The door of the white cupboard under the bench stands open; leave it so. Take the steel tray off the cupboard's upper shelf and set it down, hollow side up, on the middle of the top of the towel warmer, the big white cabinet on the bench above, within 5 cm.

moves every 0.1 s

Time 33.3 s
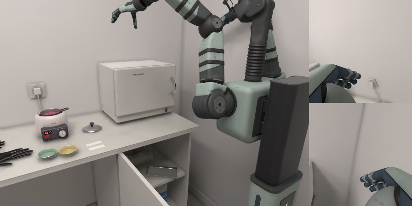C518 R585489577440579511510494599080t513490603i518589604m503590605r489590602e614489495 L463485504479581555595531491081t513510603i518411604m503411605r489410602e551490463

R501499499 L501499499
L497505496500500499500t500497501i500503501m500504500r500504500
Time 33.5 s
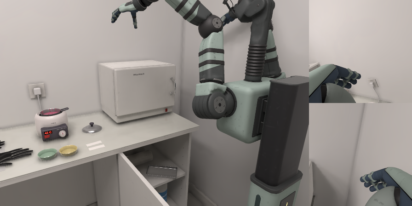C518 R585489577440579511510494599080t513490603i518589604m503590605r489590602e615489495 L463485504479581555595531491081t513510603i518411604m503411605r489410602e551490463

L490514492499501498500t500493501i500507501m500507500r500507500
L482525486499501496500t500490501i500510501m500510500r500510500
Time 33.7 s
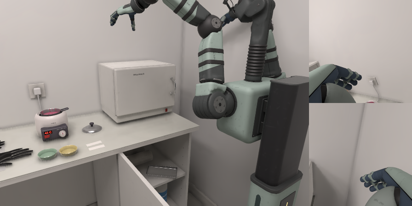C518 R586489577440579511510494599080t513490603i518589604m503590605r489590602e615489495 L460489502481582554595529490078t513506604i518416606m503415605r490415602e550490463

L477533482499501495500t500489500i500511500m500511500r500511500
L474539479499501494500t500489500i500510500m500511500r500511500
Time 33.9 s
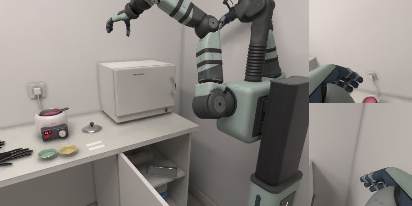C518 R586489577440579511510494599080t513490603i518589604m503590605r489590602e615489495 L455497499485583554596525489064t513499605i518423605m503422605r490422602e547490463

L476541477498501494500t500489500i500511500m500512500r500511500
L479543474498501495500t500488500i500511500m500512500r500511500
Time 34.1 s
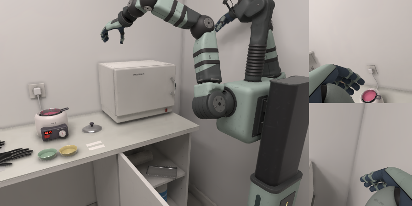C518 R585489577440579511510494599080t513490603i518589604m503590605r489590602e615489495 L450506494489584553597521488051t513493605i518429606m503429605r490428602e543490463

L483543473499501496500t500488500i500511500m500512500r500512500
R502500499 L486544472499501496500t500489500i500511500m500512500r500512500e481504503
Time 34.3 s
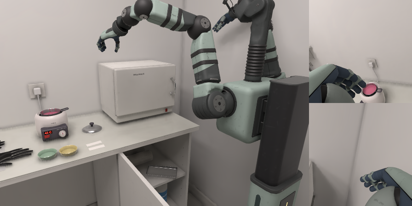C518 R585489577440579511510494599080t513490603i518589604m503590605r489590602e615489495 L447515488492585552598518487037t513486605i518436606m503436605r490435602e540491463

L489544471498501496500t500490500m500507500r500511500
L492545471498500497500t500497500i500506500m500505500r500505500
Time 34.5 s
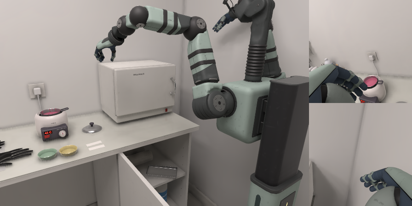C518 R585489577440579511510494599080t513490603i518589604m503590605r489590602e615489495 L445525482494586551598515486027t513480605i518441606m503441605r490442602e536491463

L495545471499500498500t500497500i500504500m500504500r500503500
L499546470499501497500t500498499m500501499
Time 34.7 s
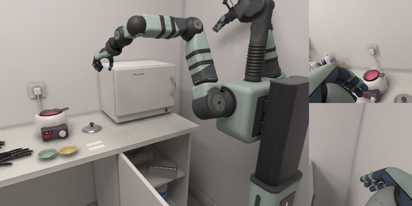C518 R585489577440579511510494599080t513490603i518589604m503590605r489590602e615489495 L444534476496586551598513486024t513480605i518443606m503443605r490443602e533492463

L502546471498501497500t501490498i500506499m500503499
L504546472497501497500t500498500i500501500m500501500e480506499
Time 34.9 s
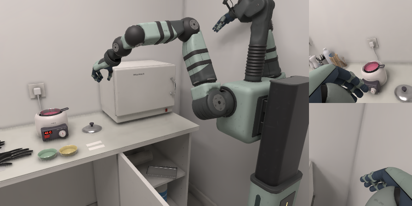C518 R585489577440579511510494599080t513490603i518589604m503590605r489590602e615489495 L444544470498587550598511485018t513475604i518446605m503444605r490444602e529492462

L506547475497501497500t500496499i500503499
L509548477497502497500t499503501i500498500
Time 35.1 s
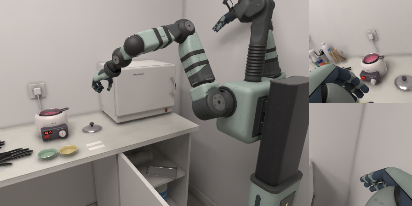C518 R585489577440579511510494599080t513490603i518589604m503590605r489590602e615489495 L446555465501588548598508483017t513475604i518447605m503445605r490444602e524494461

L511548479497503497500
L514548481496505497500
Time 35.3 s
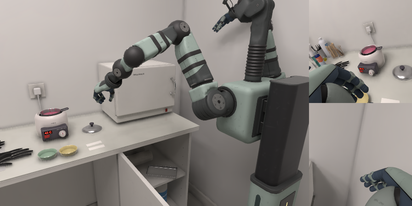C518 R585489577440579511510494599080t513490603i518589604m503590605r489590602e615489495 L448565461504589546598506481019t513476604i518445605m503445605r490444602e520495460

L516548484496506496500
L518549486495507496500e477508487
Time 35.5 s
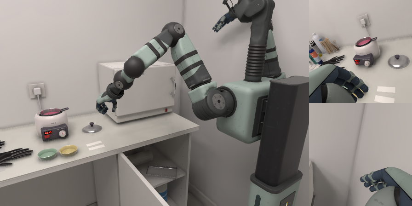C518 R585489577440579511510494599080t513490603i518589604m503590605r489590602e615489495 L451575457508590543597502476020t512477604i518445605m503445605r490444602e515497458

L519549490495508495500e477509486
L522550494496510495500e474513488
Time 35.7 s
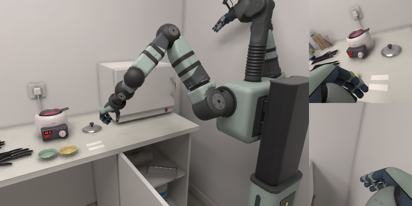C518 R585489577440579511510494599080t513490603i518589604m503590605r489590602e615489495 L456586455514591539595498470020t512477604i518445605m503445605r490444602e510498454

L524549497496512496500e471519492
L525547500497514496500
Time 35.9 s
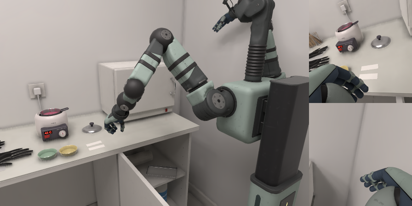C518 R585489577440579511510494599080t513490603i518589604m503590605r489590602e615489495 L461596455520591535592495461020t512477604i518445605m503445605r490444602e504502452

L527546504497516496500
L529543508499518497500
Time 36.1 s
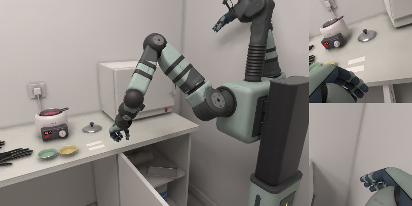C518 R585489577440579511510494599080t513490603i518589604m503590605r489590602e615489495 L466606456527591531587491451020t512477604i518445605m503445605r490444602e498507451

L530540512500519498500
L530535514502519498500e479521489
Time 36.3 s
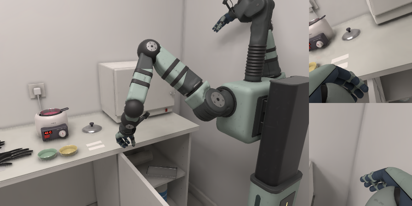C518 R585489577440579511510494599080t513490603i518589604m503590605r489590602e615489495 L473614459532590528579490439020t512477604i518445605m503445605r490444602e493512449

L530531515503518499500e482519486
L531530516504518499500e482522488
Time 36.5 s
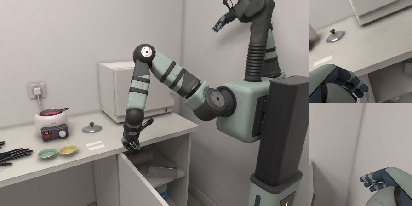C518 R585489577440579511510494599080t513490603i518589604m503590605r489590602e614489495 L479620462536589526570492429020t512477604i518445605m503445605r490444602e489516446

L533532515504519500500
L533532514504519501500
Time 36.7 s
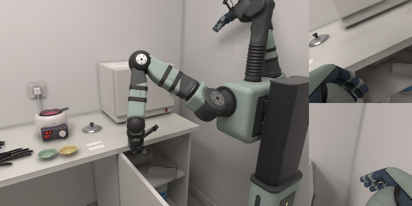C518 R585489577440579511510494599080t513490603i518589604m503590605r489590602e614489495 L486627465540589523560494420020t512477604i518445605m503445605r490444602e485522444

L533532514505518503500
L533530515506517504500
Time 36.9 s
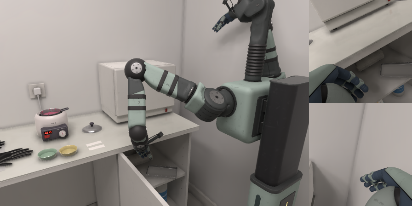C518 R585489577440579511510494599080t513490603i518589604m503590605r489590602e614489495 L493634468541589522549499413020t512477604i518445605m503445605r490444602e481529443

L532528516507516505500
L532526518508516507500
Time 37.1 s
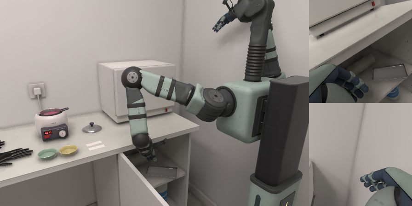C518 R585489577440579511510494599080t513490603i518589604m503590605r489590602e614489495 L499640472540589522539505408020t512477604i518445605m503445605r490444602e479536442

L532524520508515508500
L532522521508515509500
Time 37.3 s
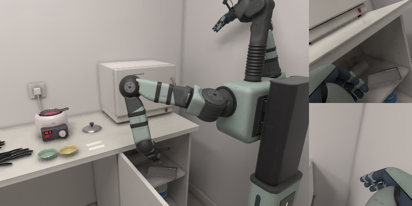C518 R585489577440579511510494599080t513490603i518589604m503590605r489590602e615489495 L505645476537590523528513405020t512477604i518445605m503445605r490444602e476543440

L531521522508515509500
L529521523507514510500
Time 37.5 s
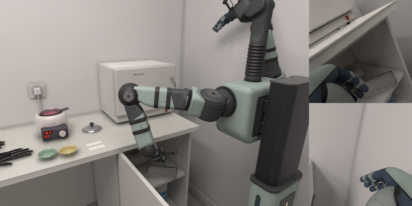C518 R585489577440579511510494599080t513490603i518589604m503590605r489590602e614489495 L511649481533591524517520403020t512477604i518445605m503445605r490444602e475551440

L527520524507513511500
L525520526507513512500e503534523
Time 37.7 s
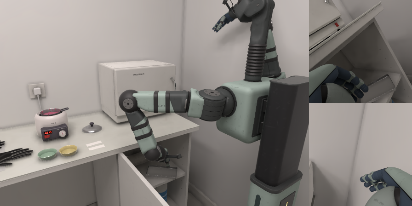C518 R585489577440579511510494599080t513490603i518589604m503590605r489590602e614489495 L516654486527593526506526404020t512477604i518445605m503445605r490444602e475558442

L523521528507513513500
L520521531507511514500
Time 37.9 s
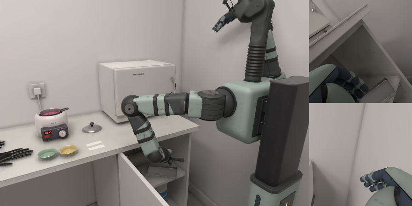C518 R585489577440580511510494599080t513490603i518589604m503590605r489590602e615489495 L520658492521594528494530405020t512477604i518445605m503445605r490444602e476565448

L517519533508509514500
L515516532508507512500
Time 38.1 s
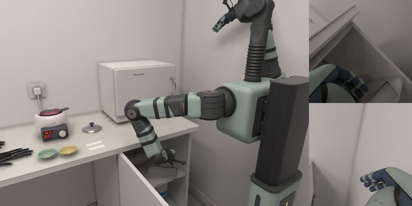C518 R585489577440579511510494599080t513490603i518589604m503590605r489590602e615489495 L523662500514593533486535407020t512477604i518445605m503445605r490444602e478571454

L512512530508505511500
L509507521506503507500
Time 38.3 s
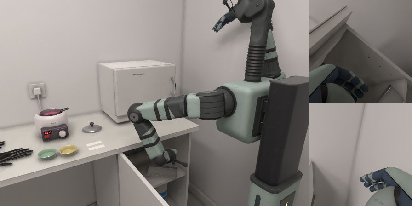C518 R585489577440579511510494599080t513490603i518589604m503590605r489590602e615489495 L525665506508592537480538410020t512477604i518445605m503445605r490444602e480576458

hold
L501499502
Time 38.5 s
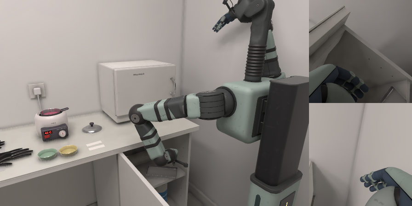C518 R585489577440579511510494599080t513490603i518589604m503590605r489590602e615489495 L526665507507592538479539410020t512477604i518445605m503445605r490444602e481578460

L501499499500500501500
hold
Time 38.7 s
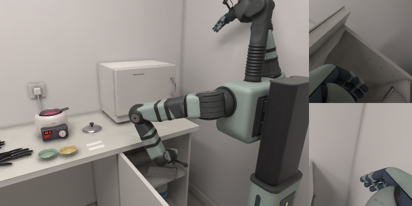C518 R585489577440579511510494599080t513490603i518589604m503590605r489590602e615489495 L526665507507592538479539410020t512477604i518445605m503445605r490444602e481578460

hold
hold
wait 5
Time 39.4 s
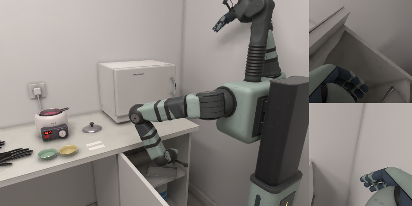C518 R585489577440579511510494599080t513490603i518589604m503590605r489590602e615489495 L526665507507592538479539410020t512477604i518445605m503445605r490444602e481578460

R502505499e499505501 L501504499e500504500
R501513499e499513501 L501512499e500512500
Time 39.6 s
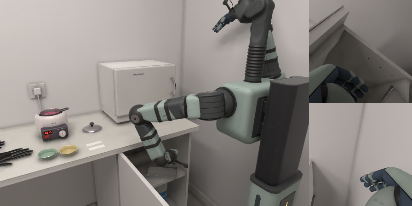C518 R586491577440579511510494599080t513490603i518589604m503590605r489590602e614490495 L526667507507592538479539410020t512477604i518445605m503445605r490444602e481579460

R501521499e498520500 L501521500e501521501
R501527500e495524498 L501527500e502526501
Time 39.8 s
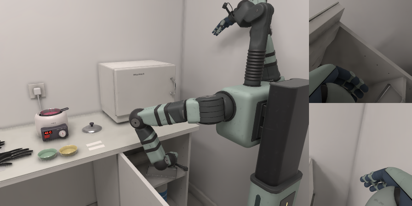C518 R585496577440579511510494599080t513490603i518589604m503590605r489590602e614494495 L526672507507592538479539410020t512477604i518445605m503445605r490444602e482583460

R502525500e496523499 L501525500e501524501
R502522499e499522500 L500522499e500522501
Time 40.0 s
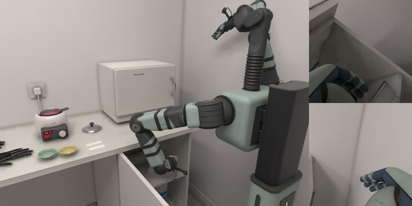C518 R585501577440579511510494599080t513490603i518589604m503590605r489590602e613499494 L526677507507592538479539410020t512477604i518445605m503445605r490444602e482589460

R502520499e500521501 L500520500e500520501
R502521499e500521501 L501520499e500520500
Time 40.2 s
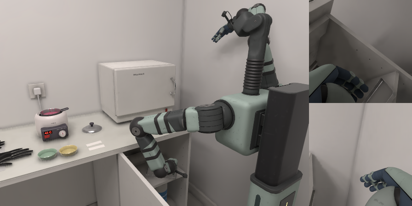C518 R585505577440579511510494599080t513490603i518589604m503590605r489590602e613503494 L526682507507592538479539410020t512477604i518445605m503445605r490444602e482593460

R501518499e502521503 L501517500e499518500
R501511499e506516505 L501510500e498511499
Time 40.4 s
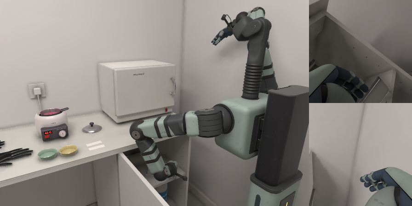C518 R585509577440579511510494599080t513490603i518589604m503590605r489590602e613507494 L526685507507592538479539410020t512477604i518445605m503445605r490444602e482597460

hold
hold
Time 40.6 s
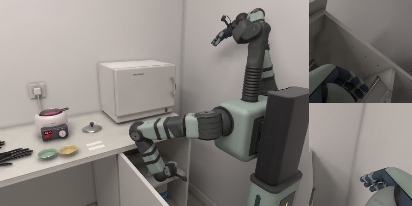C518 R585509577440580511510494599080t513490603i518589604m503590605r489590602e615510495 L526685507507592538479539410020t512477604i518445605m503445605r490444602e481598460

hold
hold
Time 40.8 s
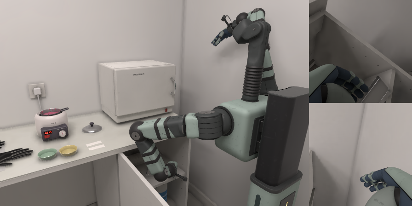C518 R585509577440579511510494599080t513490603i518589604m503590605r489590602e615509495 L526685507507592538479539410020t512477604i518445605m503445605r490444602e481598460

hold
L504502512502503499500
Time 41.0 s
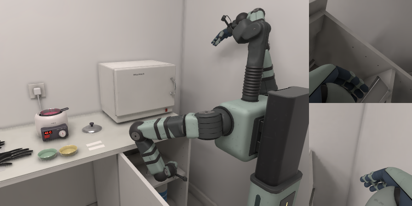C518 R585509577440579511510494599080t513490603i518589604m503590605r489590602e614509495 L526685507507592538479539410020t512477604i518445605m503445605r490444602e481598460

L506506526504506498500
L503515535504507497500
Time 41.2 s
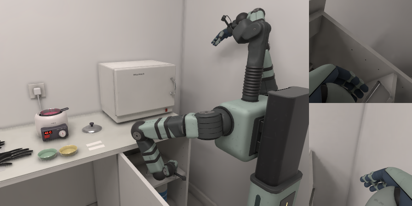C518 R585509577440579511510494599080t513490603i518589604m503590605r489590602e614509495 L527687514511590541475543413020t512477604i518445605m503445605r490444602e483599463

L496523537504506497500
L487529535504505496500
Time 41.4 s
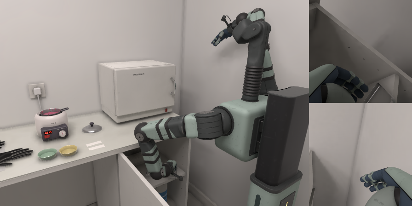C518 R585510577440579511510494599080t513490603i518589604m503590605r489590602e614509495 L526693522515589543472546415020t512477604i518445605m503445605r490444602e486602467

R501499499 L479532530503503495500
L473526525503502497500
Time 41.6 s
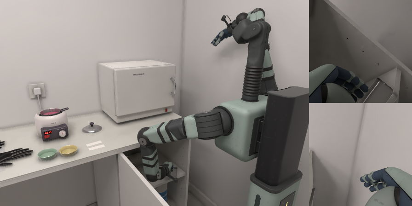C518 R585509577440579511510494599080t513490603i518589604m503590605r489590602e614509495 L521700528519588544473548417020t512477604i518445605m503445605r490444602e489609468

L470518522504501500500
L472509519
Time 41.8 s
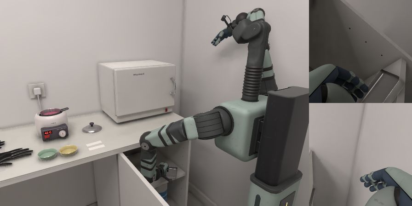C518 R585509577440579511510494599080t513490603i518589604m503590605r489590602e615509495 L514703532519586547472550418020t512477604i518445605m503445605r490444602e492614468

L478504514503499502500
L488501508
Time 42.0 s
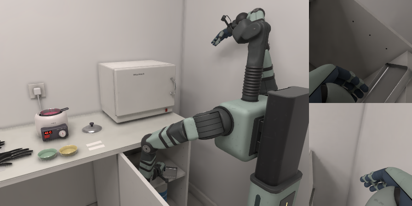C518 R585509577440579511510494599080t513490603i518589604m503590605r489590602e615509495 L510704535518586548472551419020t512477604i518445605m503445605r490444602e493617467

hold
L500499500
hold
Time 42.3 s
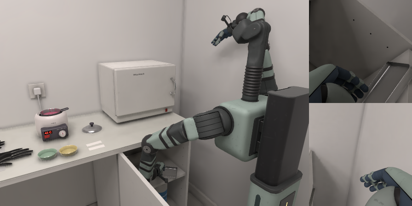C518 R585509577440579511510494599080t513490603i518589604m503590605r489590602e615509495 L510704535518586548472552419020t512477604i518445605m503445605r490444602e494617467

hold
hold
L501501500
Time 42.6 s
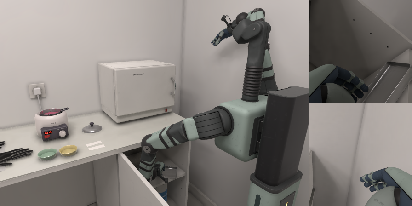C518 R585509577440579511510494599080t513490603i518589604m503590605r489590602e615509495 L510704535517586548472551419020t512477604i518445605m503445605r490444602e494617467

L501503501
L501504501
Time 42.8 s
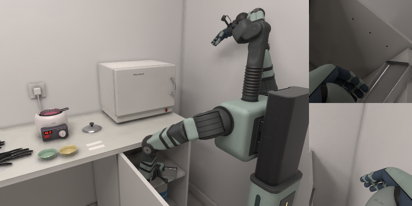C518 R585509577440579511510494599080t513490603i518589604m503590605r489590602e615509495 L510705536517586548472551419020t512477604i518445605m503445605r490444602e494618467

L501504501
L502505501
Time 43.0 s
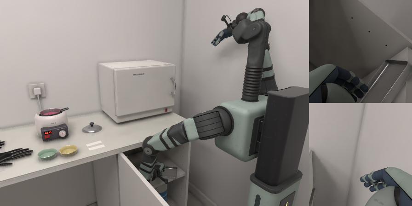C518 R585509577440579511510494599080t513490603i518589604m503590605r489590602e615509495 L510706536517586548472551419020t512477604i518445605m503445605r490444602e495619467

L502505501
L501504502
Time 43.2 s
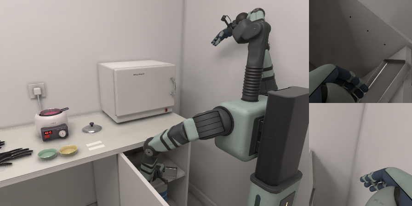C518 R585509577440579511510494599080t513490603i518589604m503590605r489590602e615509495 L510707536517586548472551419020t512477604i518445605m503445605r490444602e496621467

L501505501
L502505501
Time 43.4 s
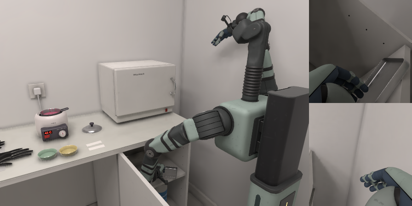C518 R585509577440579511510494599080t513490603i518589604m503590605r489590602e615509495 L510708537517586548472551419020t512477604i518445605m503445605r490444602e497622467

L501505501
L501505501
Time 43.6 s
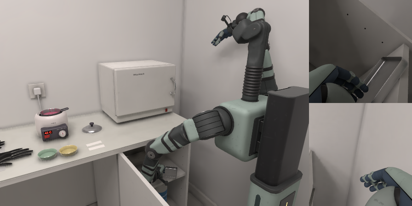C518 R585509577440579511510494599080t513490603i518589604m503590605r489590602e615509495 L510710537517586548472551419020t512477604i518445605m503445605r490444602e498624467

L501504500
L501504500
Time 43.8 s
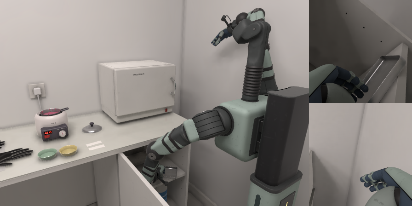C518 R585509577440579511510494599080t513490603i518589604m503590605r489590602e615509495 L510710537517586548472551419020t512477604i518445605m503445605r490444602e500625466

L501504500
L501499500
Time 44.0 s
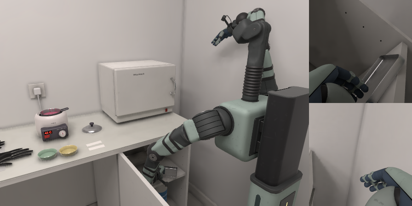C518 R585509577440579511510494599080t513490603i518589604m503590605r489590602e615509495 L510711537517586549472552419018t513475604i518445605m503445605r490444602e500626466

hold
hold
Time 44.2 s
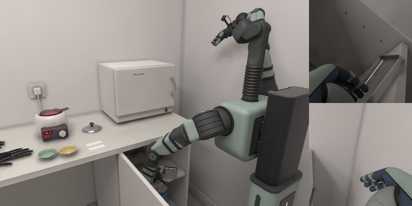C518 R585509577440579511510494599080t513490603i518589604m503590605r489590602e614509495 L510711537517586548472551419019t512476604i518445605m503445605r490444602e500626466

hold
hold
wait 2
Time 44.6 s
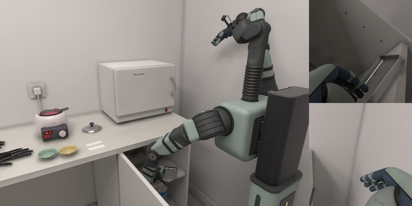C518 R585509577440579511510494599080t513490603i518589604m503590605r489590602e615509495 L510711537517586548472551419019t512476604i518445605m503445605r490444602e500626466

L501499503t501501500
L502498506
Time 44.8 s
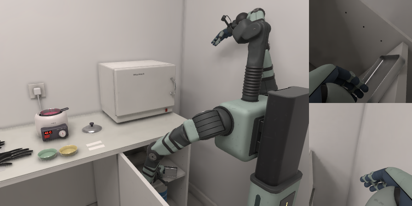C518 R585509577440579511510494599080t513490603i518589604m503590605r489590602e615509495 L510711538517586548472551419020t513477604i518445605m503445605r490444602e500626466

L502498505
hold
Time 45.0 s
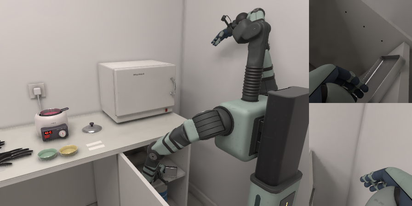C518 R585509577440579511510494599080t513490603i518589604m503590605r489590602e615509495 L510710539517586548472551419021t513478604i518445605m503445605r490444602e501626467

hold
hold
L501501500t499500500i500503500m500503500r500504500
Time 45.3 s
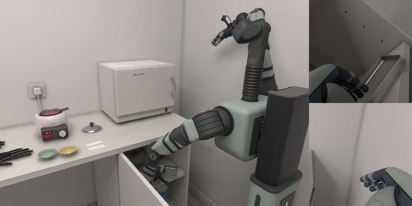C518 R585509577440579511510494599080t513490603i518589604m503590605r489590602e615509495 L510710539517586548472551419021t513478604i518445605m503445605r490444602e501626467

L501502500i500504500m500505500r500505500
L501503499i500504500m500505500r500505500
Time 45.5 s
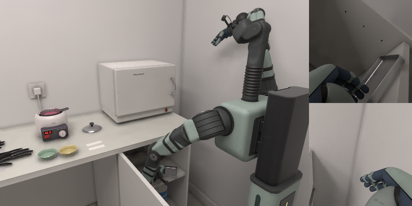C518 R585509577440579511510494599080t513490603i518589604m503590605r489590602e615509495 L510711539517586549472551419016t513477604i518448605m503448605r490447602e501627467

L501504499i500505500m500505500r500505500
L501504499i500504500m500505500r500505500
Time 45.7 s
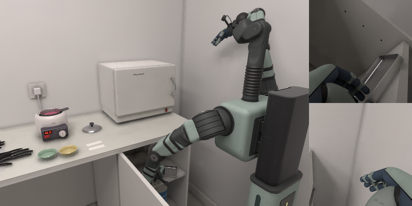C518 R585509577440579511510494599080t513490603i518589604m503590605r489590602e614509495 L510711539517586549472552419012t513474604i518450605m503450605r490450602e502627467

L501503498i500505500m500505500r500505500
L501503498i500505500m500505500r500505500
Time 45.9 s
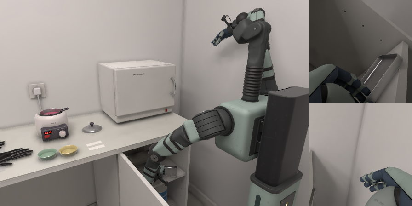C518 R585509577440579511510494599080t513490603i518589604m503590605r489590602e614509495 L510711539517586549472552419008t513473603i518452605m503454605r490453602e502628466

L501503498t500504501i500505500m500505500r500505500
Li500505500m500504500r500504500
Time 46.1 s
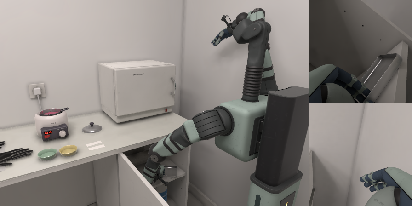C518 R585509577440579511510494599080t513490603i518589604m503590605r489590602e614509495 L510712538517586549472552419004t513472603i518455606m503456606r489456602e502628466

Lt500496500i500504499m500502499
Lt501486496i499509495m500504497r500504500
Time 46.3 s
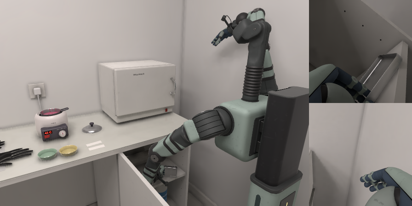C518 R585509577440579511510494599080t513490603i518589604m503590605r489590602e614509495 L510712538517586548472551419002t513471603i518456606m504458605r489457602e502628466

Lt503477490i499514492m500506496
L501500499t503477489i499515491
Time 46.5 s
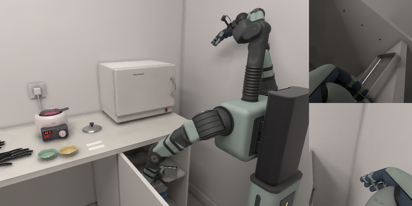C518 R585509577440579511510494599080t513490603i518589604m503590605r489590602e614509495 L510712538517586548472551419000t513468602i515456604m503458604r489459603e502628466

L498495501501499501500t503478490i500517492m501507496r500503500
L496490503m501508496r500503499
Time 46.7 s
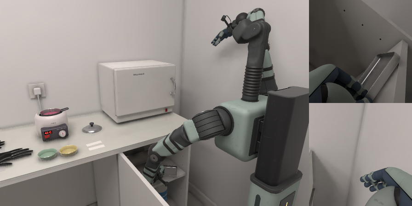C518 R585509577440579511510494599080t513490603i518589604m503590605r489590602e615509495 L510711539516586549472551419000t513467602i516456605m503458604r489460603e502628466

L500486497500500501500i501517492r501506497
L506487487499503501500
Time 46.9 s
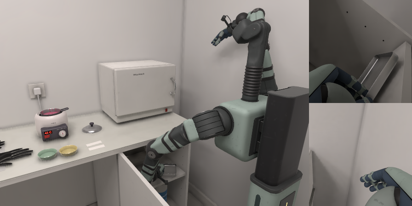C518 R585509577440579511510494599080t513490603i518589604m503590605r489590602e615509495 L510709538516586548472551419000t514467602i516456605m502460604r489462602e499624467

L513492475498507501500
L519499467496510501500
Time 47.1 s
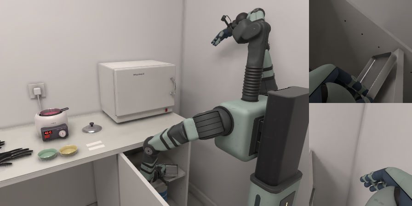C518 R585509577440579511510494599080t513490603i518589604m503590605r489590602e615509495 L513708532518587546466549420000t514468602i517456605m502460604r489463601e496620468

L524502460495513500500t501479490r501501500
L527500457496514500500
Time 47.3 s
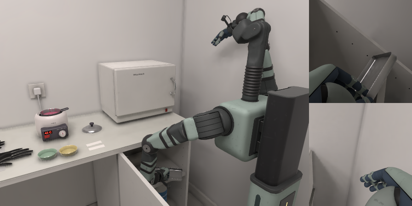C518 R585509577440579511510494599080t513490603i518589604m503590605r489590602e615509495 L518708523522589540459546421000t514468602i517456605m502460604r490463602e494617468

L530494457497515499500
L531487461498515498500
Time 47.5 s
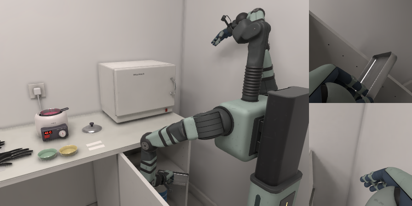C518 R585509577440579511510494599080t513490603i518589604m503590605r489590602e615509495 L525707515527589536451545425000t514468602i517456605m502460604r490462602e493615468

L532476467500516499500
L531467474502516499500t500479490r500502498e492473511
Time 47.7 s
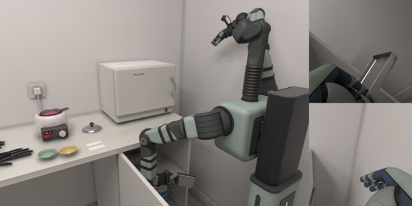C518 R585509577440579511510494599080t513490603i518589604m503590605r489590602e614509495 L532701508531589533443546432000t514468602i517456605m502460604r490462602e491611470

L527460476502516499500
L521458474501514499500
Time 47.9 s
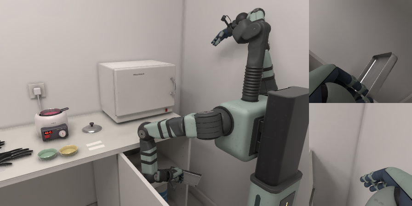C518 R585509577440579511510494599080t513490603i518589604m503590605r489590602e615509495 L537693503535588531436547439000t514468602i517456605m502460604r490462601e489604472

L517454476501514500500
L514451478500514500500
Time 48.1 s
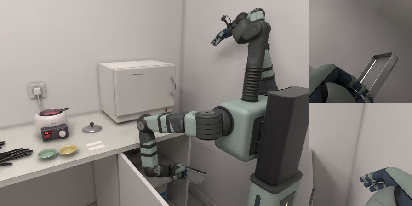C518 R585509577440579511510494599080t513490603i518589604m503590605r489590602e615509495 L540683498538588528431547445000t514468602i517456605m502460604r489462601e488595475

L512449481500514500500t499479490r501501500
L510450482500514499500
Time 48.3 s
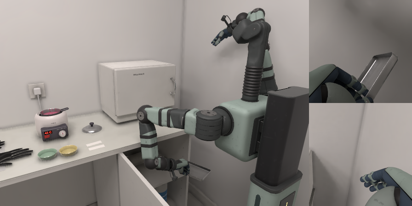C518 R585509577440579511510494599080t513490603i518589604m503590605r489590602e615509495 L543673494540588524426547452000t514468602i517456605m502460604r490462602e488585478

L508452484500514499500
L507457486500512500500
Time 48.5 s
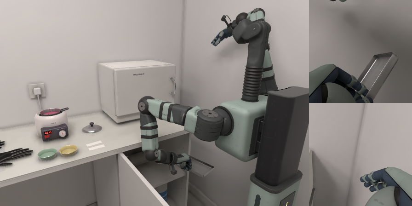C518 R585509577440579511510494599080t513490603i518589604m503590605r489590602e615509495 L544663491543588520422547460000t513468602i517456605m502460604r490462602e490575480

L506463488500510500500
L504471490500508500500
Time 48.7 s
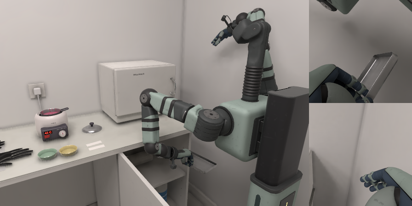C518 R585509577440579511510494599080t513490603i518589604m503590605r489590602e615509495 L545656488543588517419547465000t513467602i517456605m502460604r490462602e492566481

L502483494500505500500
L502493497t499479490m502507496
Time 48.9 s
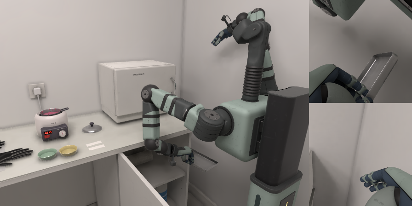C518 R585509577440579511510494599080t513490603i518589604m503590605r489590602e615509495 L546653487544589516418546467000t513468602i517456605m502460604r490462602e493561481

L501499499
L500500500500500499500
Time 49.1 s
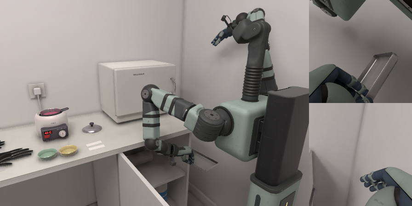C518 R585509577440579511510494599080t513490603i518589604m503590605r489590602e615509495 L546653487544588516418547467000t513467602i517456605m502460604r490462602e493561481

hold
L501499499
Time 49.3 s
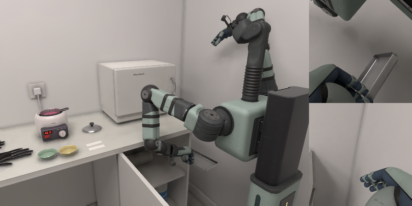C518 R585509577440579511510494599080t513490603i518589604m503590605r489590602e615509495 L546653487544588516418547467000t513467602i517456605m502460604r490462602e493562481

Lt498479490m502508495
R502496499e500497501 L501496500e501496501
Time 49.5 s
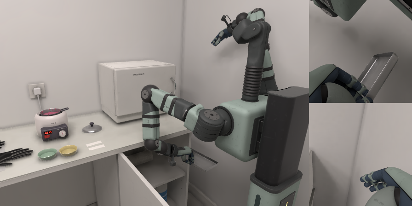C518 R585509577440579511510494599080t513490603i518589604m503590605r489590602e615509495 L546653487544588516418547467000t513468602i517456605m504459604r490462602e493562481

R501490499e500491501 L501490500e501491501
R501484499e499484501 L501483500i499516492m498506497e500484501
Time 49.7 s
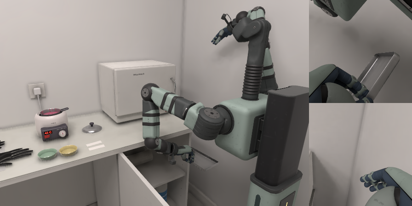C518 R585507577440579511510494599080t513490603i518589604m503590605r489590602e615508495 L546651487544588516418547467000t513468603i517457605m507459604r490462602e493560482

R502478499e500480502 L501478499e500478500
R502473499e504477504 L501473499e501473499
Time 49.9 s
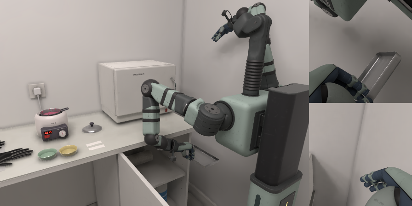C518 R585502577440579511510494599080t513490603i518589604m503590605r489590602e615503495 L546646487544588516418547467000t513468603i518457605m503459605r490460603e493555481

R502474499e504477504 L501474499i498515493m500508495r500504498e501474499
R502476500e501478502 L501476500e500476499
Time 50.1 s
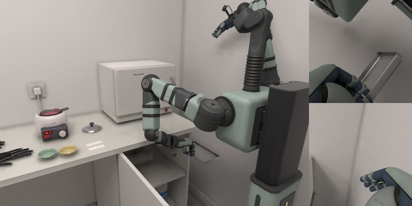C518 R585496577440579511510494599080t513490603i518589604m503590605r489590602e616499496 L546640487544588516418547467000t512468603i518457605m502459605r489460603e494550481

R501477500e500478502 L501477500e500477500
R500477499e500478502 L500476500t499479490m502509495e500477500
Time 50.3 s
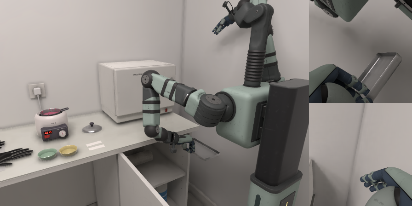C518 R585491577440579511510494599080t513490603i518589604m503590605r489590602e616494496 L546636487544588516418547467000t512468603i518457605m502459604r489461603e494545481

R501478499e500479501 L500477499e500477500
R501478499e500479501 L501477499e500478500
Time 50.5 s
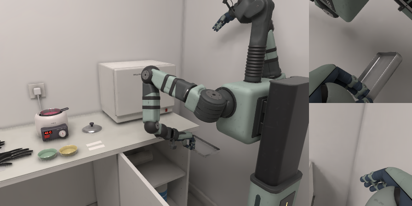C518 R585487577440579511510494599080t513490603i518589604m503590605r489590602e616489496 L546631487544588516418547467000t513468603i518457605m506459605r489461603e494540481

R502480499e498480500 L501480499m498506496e499480500
R502478499e499479501 L501478500e500479500
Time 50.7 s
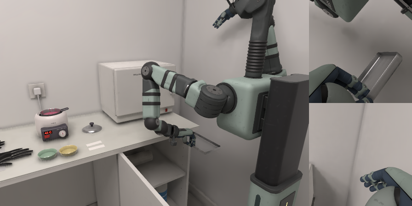C518 R585483577440579511510494599080t513490603i518589604m503590605r489590602e616485496 L546627487544588516418547467000t513468603i519457605m505459605r489461603e494536481

R501479499e499479501 L501479500e500479500
R501479499e499479501 L501479499m501508495e500479500
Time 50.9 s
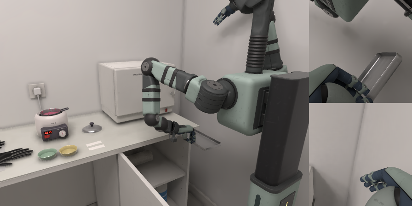C518 R585478577440579511510494599080t513490603i518589604m503590605r489590602e616480496 L546622487544588516418547467000t513468603i518457605m502459605r489461603e494531481

R501478499e499479501 L501478499e500479500
R502478499e499478501 L501478499e500478500
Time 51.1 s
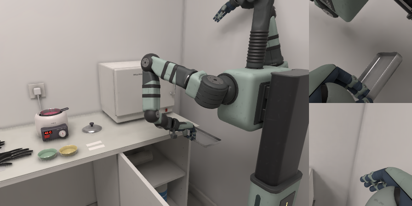C518 R585474577440579511510494599080t513490603i518589604m503590605r489590602e616476496 L546618487544588516418547467000t513468603i518457605m506459605r489461603e494527481

R502482499e496479499 L501481499i498514493m498507496e499482500
R502487499e494483498 L501487500e498487500
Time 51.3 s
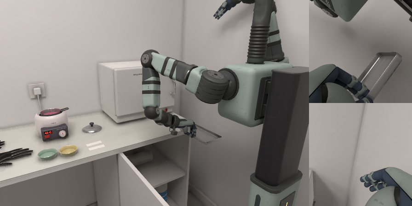C518 R585470577440579511510494599080t513490603i518589604m503590605r489590602e616471496 L546614487544588516418547467000t513468603i517457605m505459605r489461603e494523481

R501494499 L500493500
L500498499t500479490i499516492m500508495r502504498
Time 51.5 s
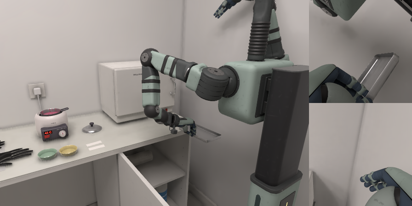C518 R585470577440579511510494599080t513490603i518589604m503590605r489590602e614469495 L546614487544588516418547467000t512468602i516456605m503459605r489462602e493522481

hold
hold
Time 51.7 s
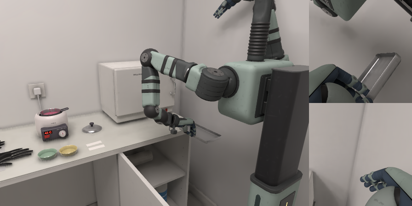C518 R585470577440579511510494599080t513490603i518589604m503590605r489590602e614469495 L545614487545588516418547467000t513468603i519457605m502460604r490461602e493522481

Li498515493m503508495
L502498500
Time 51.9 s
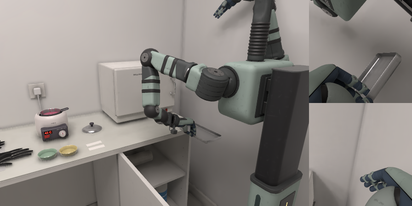C518 R585470577440579511510494599080t513490603i518589604m503590605r489590602e615469495 L546613487544588516418547467000t513468603i518457605m502460604r490461602e493522481

L502491508501499498500
L502481518501498496500
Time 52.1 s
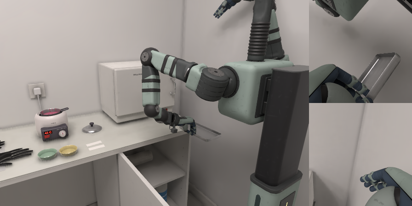C518 R585469577440579511510494599080t513490603i518589604m503590605r489590602e615469495 L546611489546587517419549467000t513468603i518457605m502460604r490462602e493521481

L501472526502497494500
L501466530502497494500
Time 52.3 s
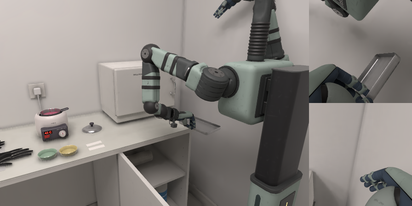C518 R585469577440579511510494599080t513490603i518589604m503590605r489590602e615469495 L546605495549585518422552465000t513468603i518457605m502460604r490462602e494517480

L497462532502496495500
L494459534501496497500
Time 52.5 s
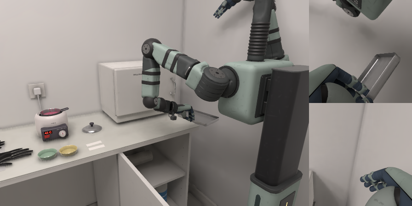C518 R585469577440579511510494599080t513490603i518589604m503590605r489590602e615469495 L545597503551583521425555464000t513468603i518457605m502460604r490462602e495511478

L491458534501496498500
L490457533501496499500
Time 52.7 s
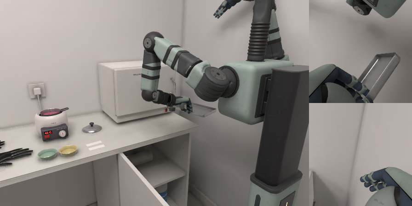C518 R585469577440579511510494599080t513490603i518589604m503590605r489590602e615469495 L543589510551583522426556462000t513468603i518457605m502460604r490462602e497505476

L489454531501495500500e505471477
L489453528500494500500e504472474
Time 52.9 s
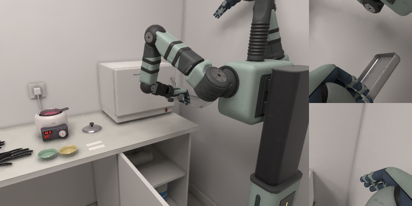C518 R585470577440579511510494599080t513490603i518589604m503590605r489590602e615469495 L540579516550583524427556459000t513468603i518457605m502460604r490462602e498498472

L488452525500494500500e505475476
L489451524500494500500t499479490i498515492m502509494
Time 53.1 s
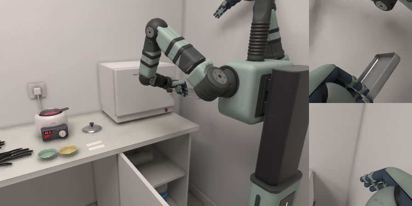C518 R585469577440579511510494599080t513490603i518589604m503590605r489590602e614469495 L537569522549583526429555456000t513468603i518457605m502460604r490462602e500493466

L489450523501493500500
L489450521501493499500
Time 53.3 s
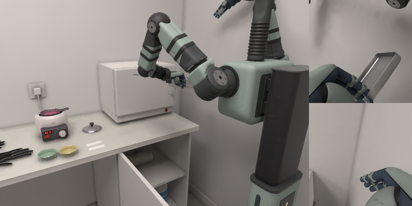C518 R585469577440579511510494599080t513490603i518589604m503590605r489590602e614469495 L535559527548583528431555453000t513468603i519457605m505460604r490462602e502488462

L488450520501493499500i498514493m500507496
L487449520501493500500m499506497
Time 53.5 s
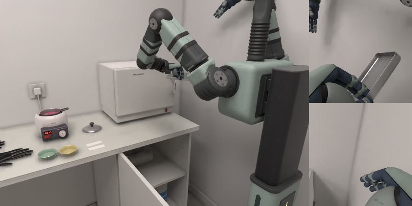C518 R585469577440579511510494599080t513490603i518589604m503590605r489590602e614469495 L532549531547583531434556450000t513468603i518457605m506459604r490462602e503485458

L485450521501491500500
L483453522501490500500
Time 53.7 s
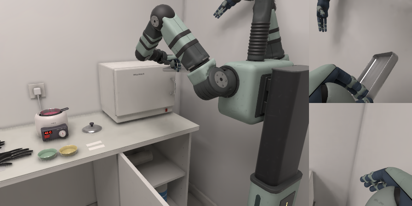C518 R585469577440579511510494599080t513490603i518589604m503590605r489590602e614469495 L528539536544583534437556446000t513468603i516457605m505459605r490462602e505482455

L477459525501488500500i500516493m499507496r500503498
L472466528501487500500
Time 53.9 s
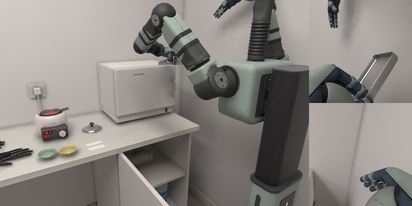C518 R585469577440579511510494599080t513490603i518589604m503590605r489590602e614469495 L523531541541583538442556441000t513468603i516456605m505459605r490462602e506481453

L466475532500485500500
L464484534500484500500
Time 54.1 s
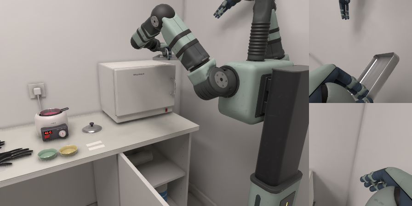C518 R585469577440579511510494599080t513490603i518589604m503590605r489590602e614469495 L515526548537583541449555434000t513468603i517457605m506459605r489462602e505482454

L462490535500484500500
L462494535501485500500
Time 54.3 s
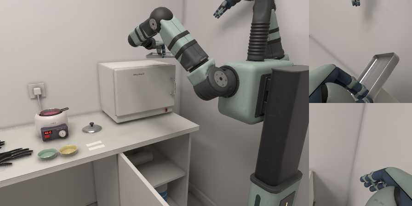C518 R585469577440579511510494599080t513490603i518589604m503590605r489590602e614469495 L507524556532583545456555429000t513468603i517457605m506459605r489462602e504484457

L461498536501485500500
L462501536501484500500
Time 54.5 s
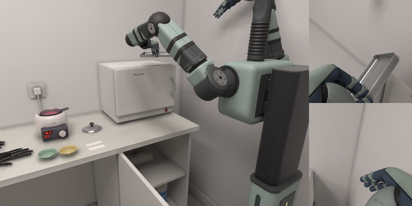C518 R585469577440579511510494599080t513490603i518589604m503590605r489590602e614469495 L498524564528583548464555425000t513468603i517457605m506459605r489462602e502488462

L462505536501484501500
L463507535501484501500
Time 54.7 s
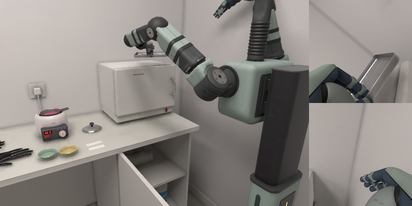C518 R585469577440579511510494599080t513490603i518589604m503590605r489590602e614469495 L490526571522583551473555421000t513468603i517457605m506459605r489462602e501491466

L463510533500484501500
L465511530500485501500
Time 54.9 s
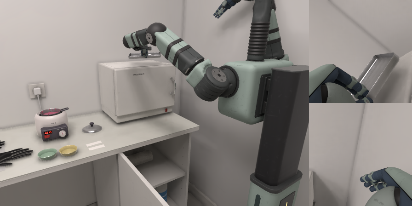C518 R585469577440579511510494599080t513490603i518589604m503590605r489590602e614469495 L481528578516584553482555418000t513468603i517457605m506459605r489462602e500496472

L470512526501487501500
L475512521500488501500m498508495r501502499
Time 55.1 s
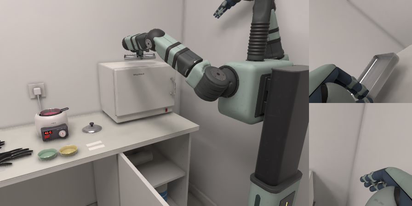C518 R585469577440579511510494599080t513490603i518589604m503590605r489590602e614469495 L475531584511583554489555417000t513468603i517457605m506459605r489462602e499502477

L482511515500490500500
L487509511500492501500
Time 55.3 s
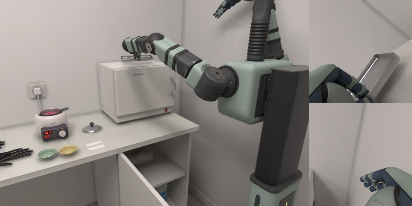C518 R585469577440579511510494599080t513490603i518589604m503590605r489590602e614469495 L471533587507584554495554416000t513468603i517457605m507460605r490462602e499506480

L493505505
hold
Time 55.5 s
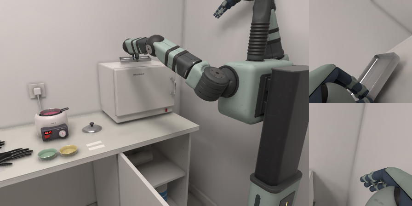C518 R585469577440579511510494599080t513490603i518589604m503590605r489590602e614469495 L469534588505584554497554416000t513468603i517457605m506460605r490462602e499508481

hold
hold
hold
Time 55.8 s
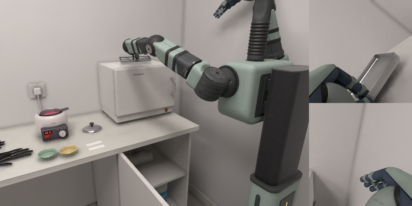C518 R585469577440579511510494599080t513490603i518589604m503590605r489590602e614469495 L469534588505584554497554416000t513468603i517457605m506460605r490462602e499508481

hold
hold
L503499498
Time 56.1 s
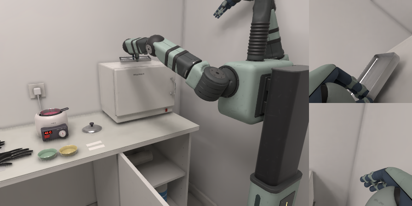C518 R585469577440579511510494599080t513490603i518589604m503590605r489590602e614469495 L469535588505584554497554416000t513468603i517457605m506460605r490462602e499508481

Li499515493m498509494
hold
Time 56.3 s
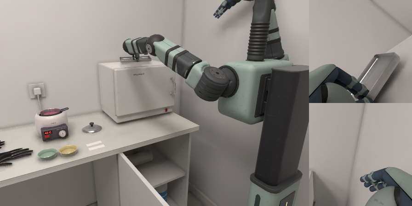C518 R585469577440579511510494599080t513490603i518589604m503590605r489590602e614469495 L469535588505584554497554416000t513468603i518457606m505460604r490462602e500507481

hold
L501499499i498513494m500508495
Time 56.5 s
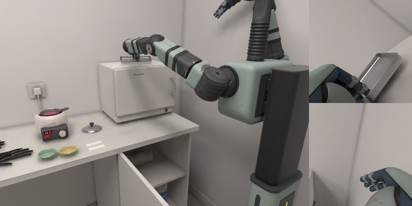C518 R585469577440579511510494599080t513490603i518589604m503590605r489590602e614469495 L469535588505584554497554416000t513468603i519457605m503460604r489461602e500507481

L501501498
L501503498
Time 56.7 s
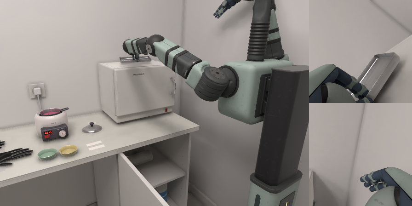C518 R585469577440579511510494599080t513490603i518589604m503590605r489590602e614469495 L469535588505584554497554416000t513468603i517457605m507460604r490462602e499508481

L500504497i499515493m498509494
L500504497
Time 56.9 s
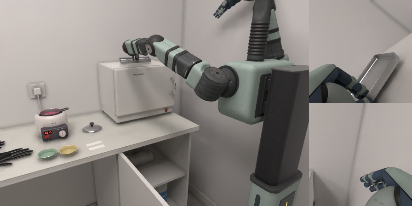C518 R585469577440579511510494599080t513490603i518589604m503590605r489590602e614469495 L469536588505584554497554416000t513468603i518457605m505460604r490462602e499508481

L501505498
L502505498i498513494m501508495
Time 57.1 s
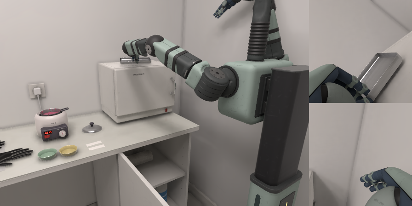C518 R585469577440579511510494599080t513490603i518589604m503590605r489590602e614469495 L469537587505584554497554416000t513468603i519457605m503460604r490461602e499508481

L502505498
L501505499i497512494m502506496
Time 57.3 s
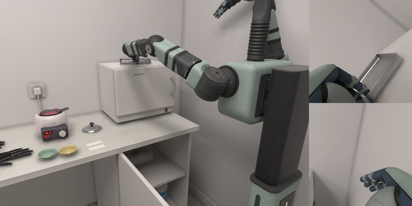C518 R585469577440579511510494599080t513490603i518589604m503590605r489590602e614469495 L469538587505584554497554416000t513468603i518457606m502460604r490461602e499508481

L501505499
L502498498i499515493m502507496
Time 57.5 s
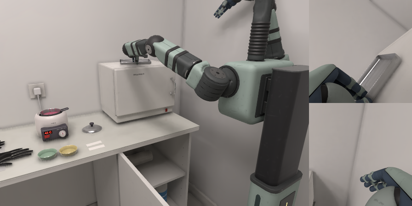C518 R586469577440579511510494599080t513490603i518589604m503590605r489590602e614469495 L469539587505584555496555416000t512467602i514456605m504458605r489461602e499508481

L501498499i502519490m501509494r501504498
hold
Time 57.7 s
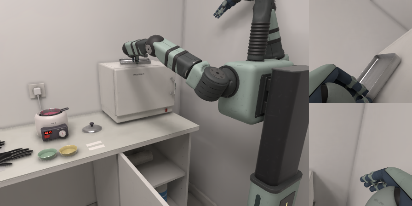C518 R585469577440579511510494599080t513490603i518589604m503590605r489590602e614469495 L469539587505584554497554416000t513467602i517456605m503459604r489461602e499508481

L501499499i500516492m501508495
Li499514493m501508495
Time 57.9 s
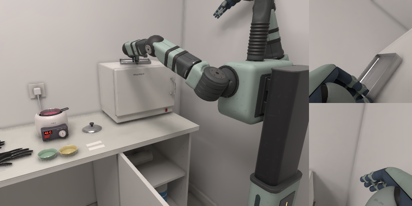C518 R585469577440579511510494599080t513490603i518589604m503590605r489590602e614469495 L469539587505584554497554416000t513467602i517457605m502459604r489461602e499508481

hold
Lt499485494i500510495m502505497r501502499
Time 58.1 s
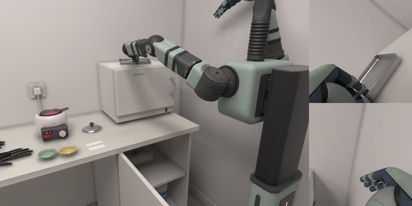C518 R585469577440579511510494599080t513490603i518589604m503590605r489590602e614469495 L469538587505584554497554416000t513467602i517456605m502459604r489461602e499508481

Lt500496499i500503499m501501500r500501500
L501498499t500501500i499500500m500499500r500499500
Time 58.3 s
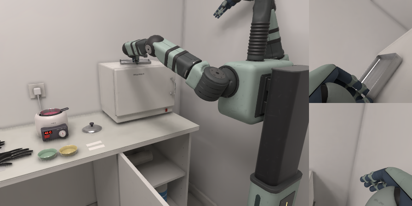C518 R585469577440579511510494599080t513490603i518589604m503590605r489590602e614469495 L469538587505584554497554416000t513468603i518455606m502458605r489461603e499508481

L502497499i499500500
L502495499t499501499i500500499m500499499r500499500
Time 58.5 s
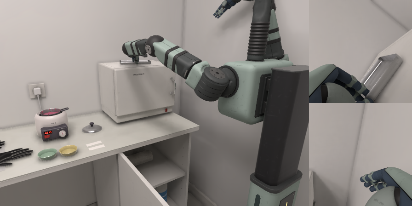C518 R585469577440579511510494599080t513490603i518589604m503590605r489590602e614469495 L469538587505584554497554416001t513470603i517454606m502458604r489460603e499508481

L502493499m500499499r500499500
L502490498t499502500i500497500m499497500r500496500
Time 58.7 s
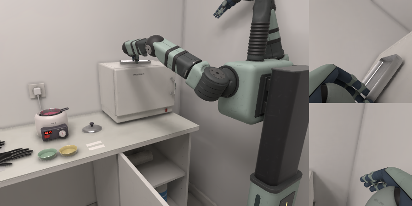C518 R585469577440579511510494599080t513490603i518589604m503590605r489590602e614469495 L469537588505584554497554416003t513471602i517454605m502457604r489459603e499508481

L502486497500499500500t500507501i500490500m499490500r500491500
L502480494501498501500t500514502i500486500m500486501r499483501
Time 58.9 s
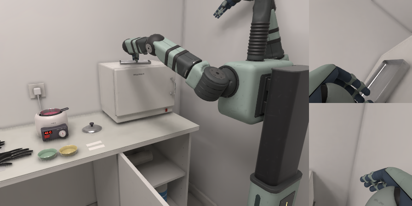C518 R585469577440579511510494599080t513490603i518589604m503590605r489590602e614469495 L469533587505584554497554416011t513474603i517449605m501452604r489455602e499507481

L500478485500499501500t500515502i500486500m501488501r500483500
L497477474498500500500t500514501i500488500m501487501r500483499
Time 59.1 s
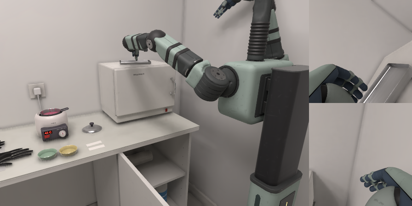C518 R585469577440579511510494599080t513490603i518589604m503590605r489590602e614469495 L468529584504584554497554416029t513483604i517440605m502444605r489443603e500503478

L494478463497501499500t500512500i500490500m501487500r501490499
L494480458497502499500t500512500i500490500m501486500r500487500
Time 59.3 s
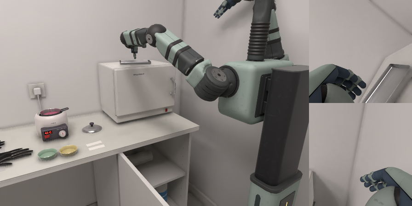C518 R585469577440579511510494599080t513490603i518589604m503590605r489590602e614469495 L467524576505585552497553415043t513490604i517434605m502436605r489436602e500498473

L495484459498502499500t500512500i500489500m501487500r500488500
L498487464498502498500t500512500i500488500m501488500r500486500
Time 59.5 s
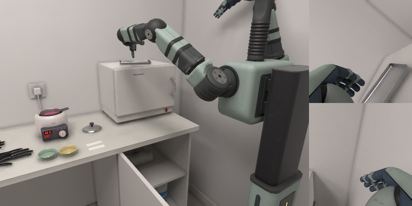C518 R585469576440579511510494599080t513490603i518589604m503590605r489590602e614469495 L466521568506586551496552414057t512497605i517427606m503428605r489428602e499493466

L500490471t500511500i500488500m501488500r500487500
L502493479499502499500t500511499i500489500m500488500r500490500
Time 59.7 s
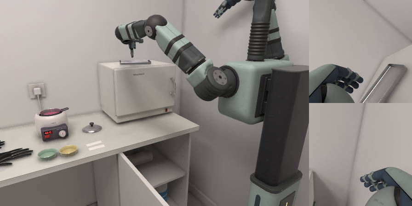C518 R585469577440579511510494599080t513490603i518589604m503590605r489590602e614469495 L466520562508586551496551414072t512505605i517419606m503420605r489420603e499490461

L502496488t500508499i500489499m500488500r500491500
Lr500493500
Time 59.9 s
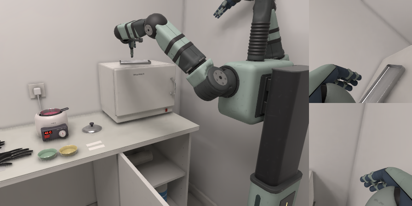C518 R585469577440579511510494599080t513490603i518589604m503590605r489590602e614469495 L466519560508586550495551414081t512509604i517413605m503413605r489415603e499489459

Lr500494500
hold
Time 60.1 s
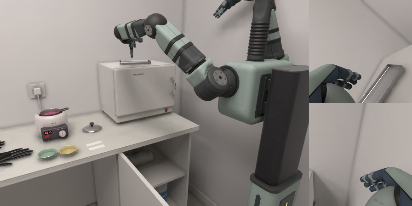C518 R585469577440579511510494599080t513490603i518589604m503590605r489590602e614469495 L466519560509586550495551414081t512510603i517412605m503411605r489411603e499489459

hold
hold
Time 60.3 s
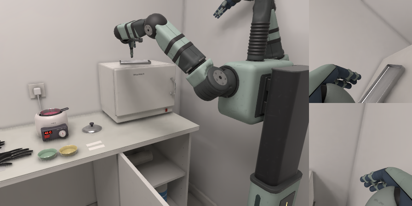C518 R585469577440579511510494599080t513490603i518589604m503590605r489590602e614469495 L466519560509586550495551414081t512511603i517412605m503411605r489410603e499489459

hold
hold
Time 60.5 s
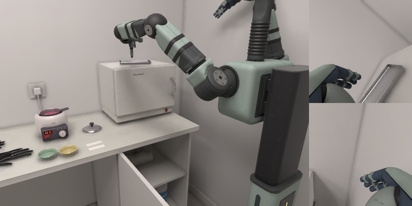C518 R585469577440579511510494599080t513490603i518589604m503590605r489590602e614469495 L466519560509586550495551414081t512510603i517412605m503411605r489410603e499489459

hold
hold
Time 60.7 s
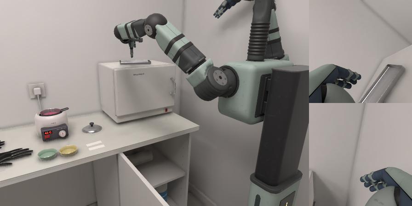C518 R585469577440579511510494599080t513490603i518589604m503590605r489590602e614469495 L466519560509586550495551414081t512511603i517412605m503411605r489410603e499489459

done
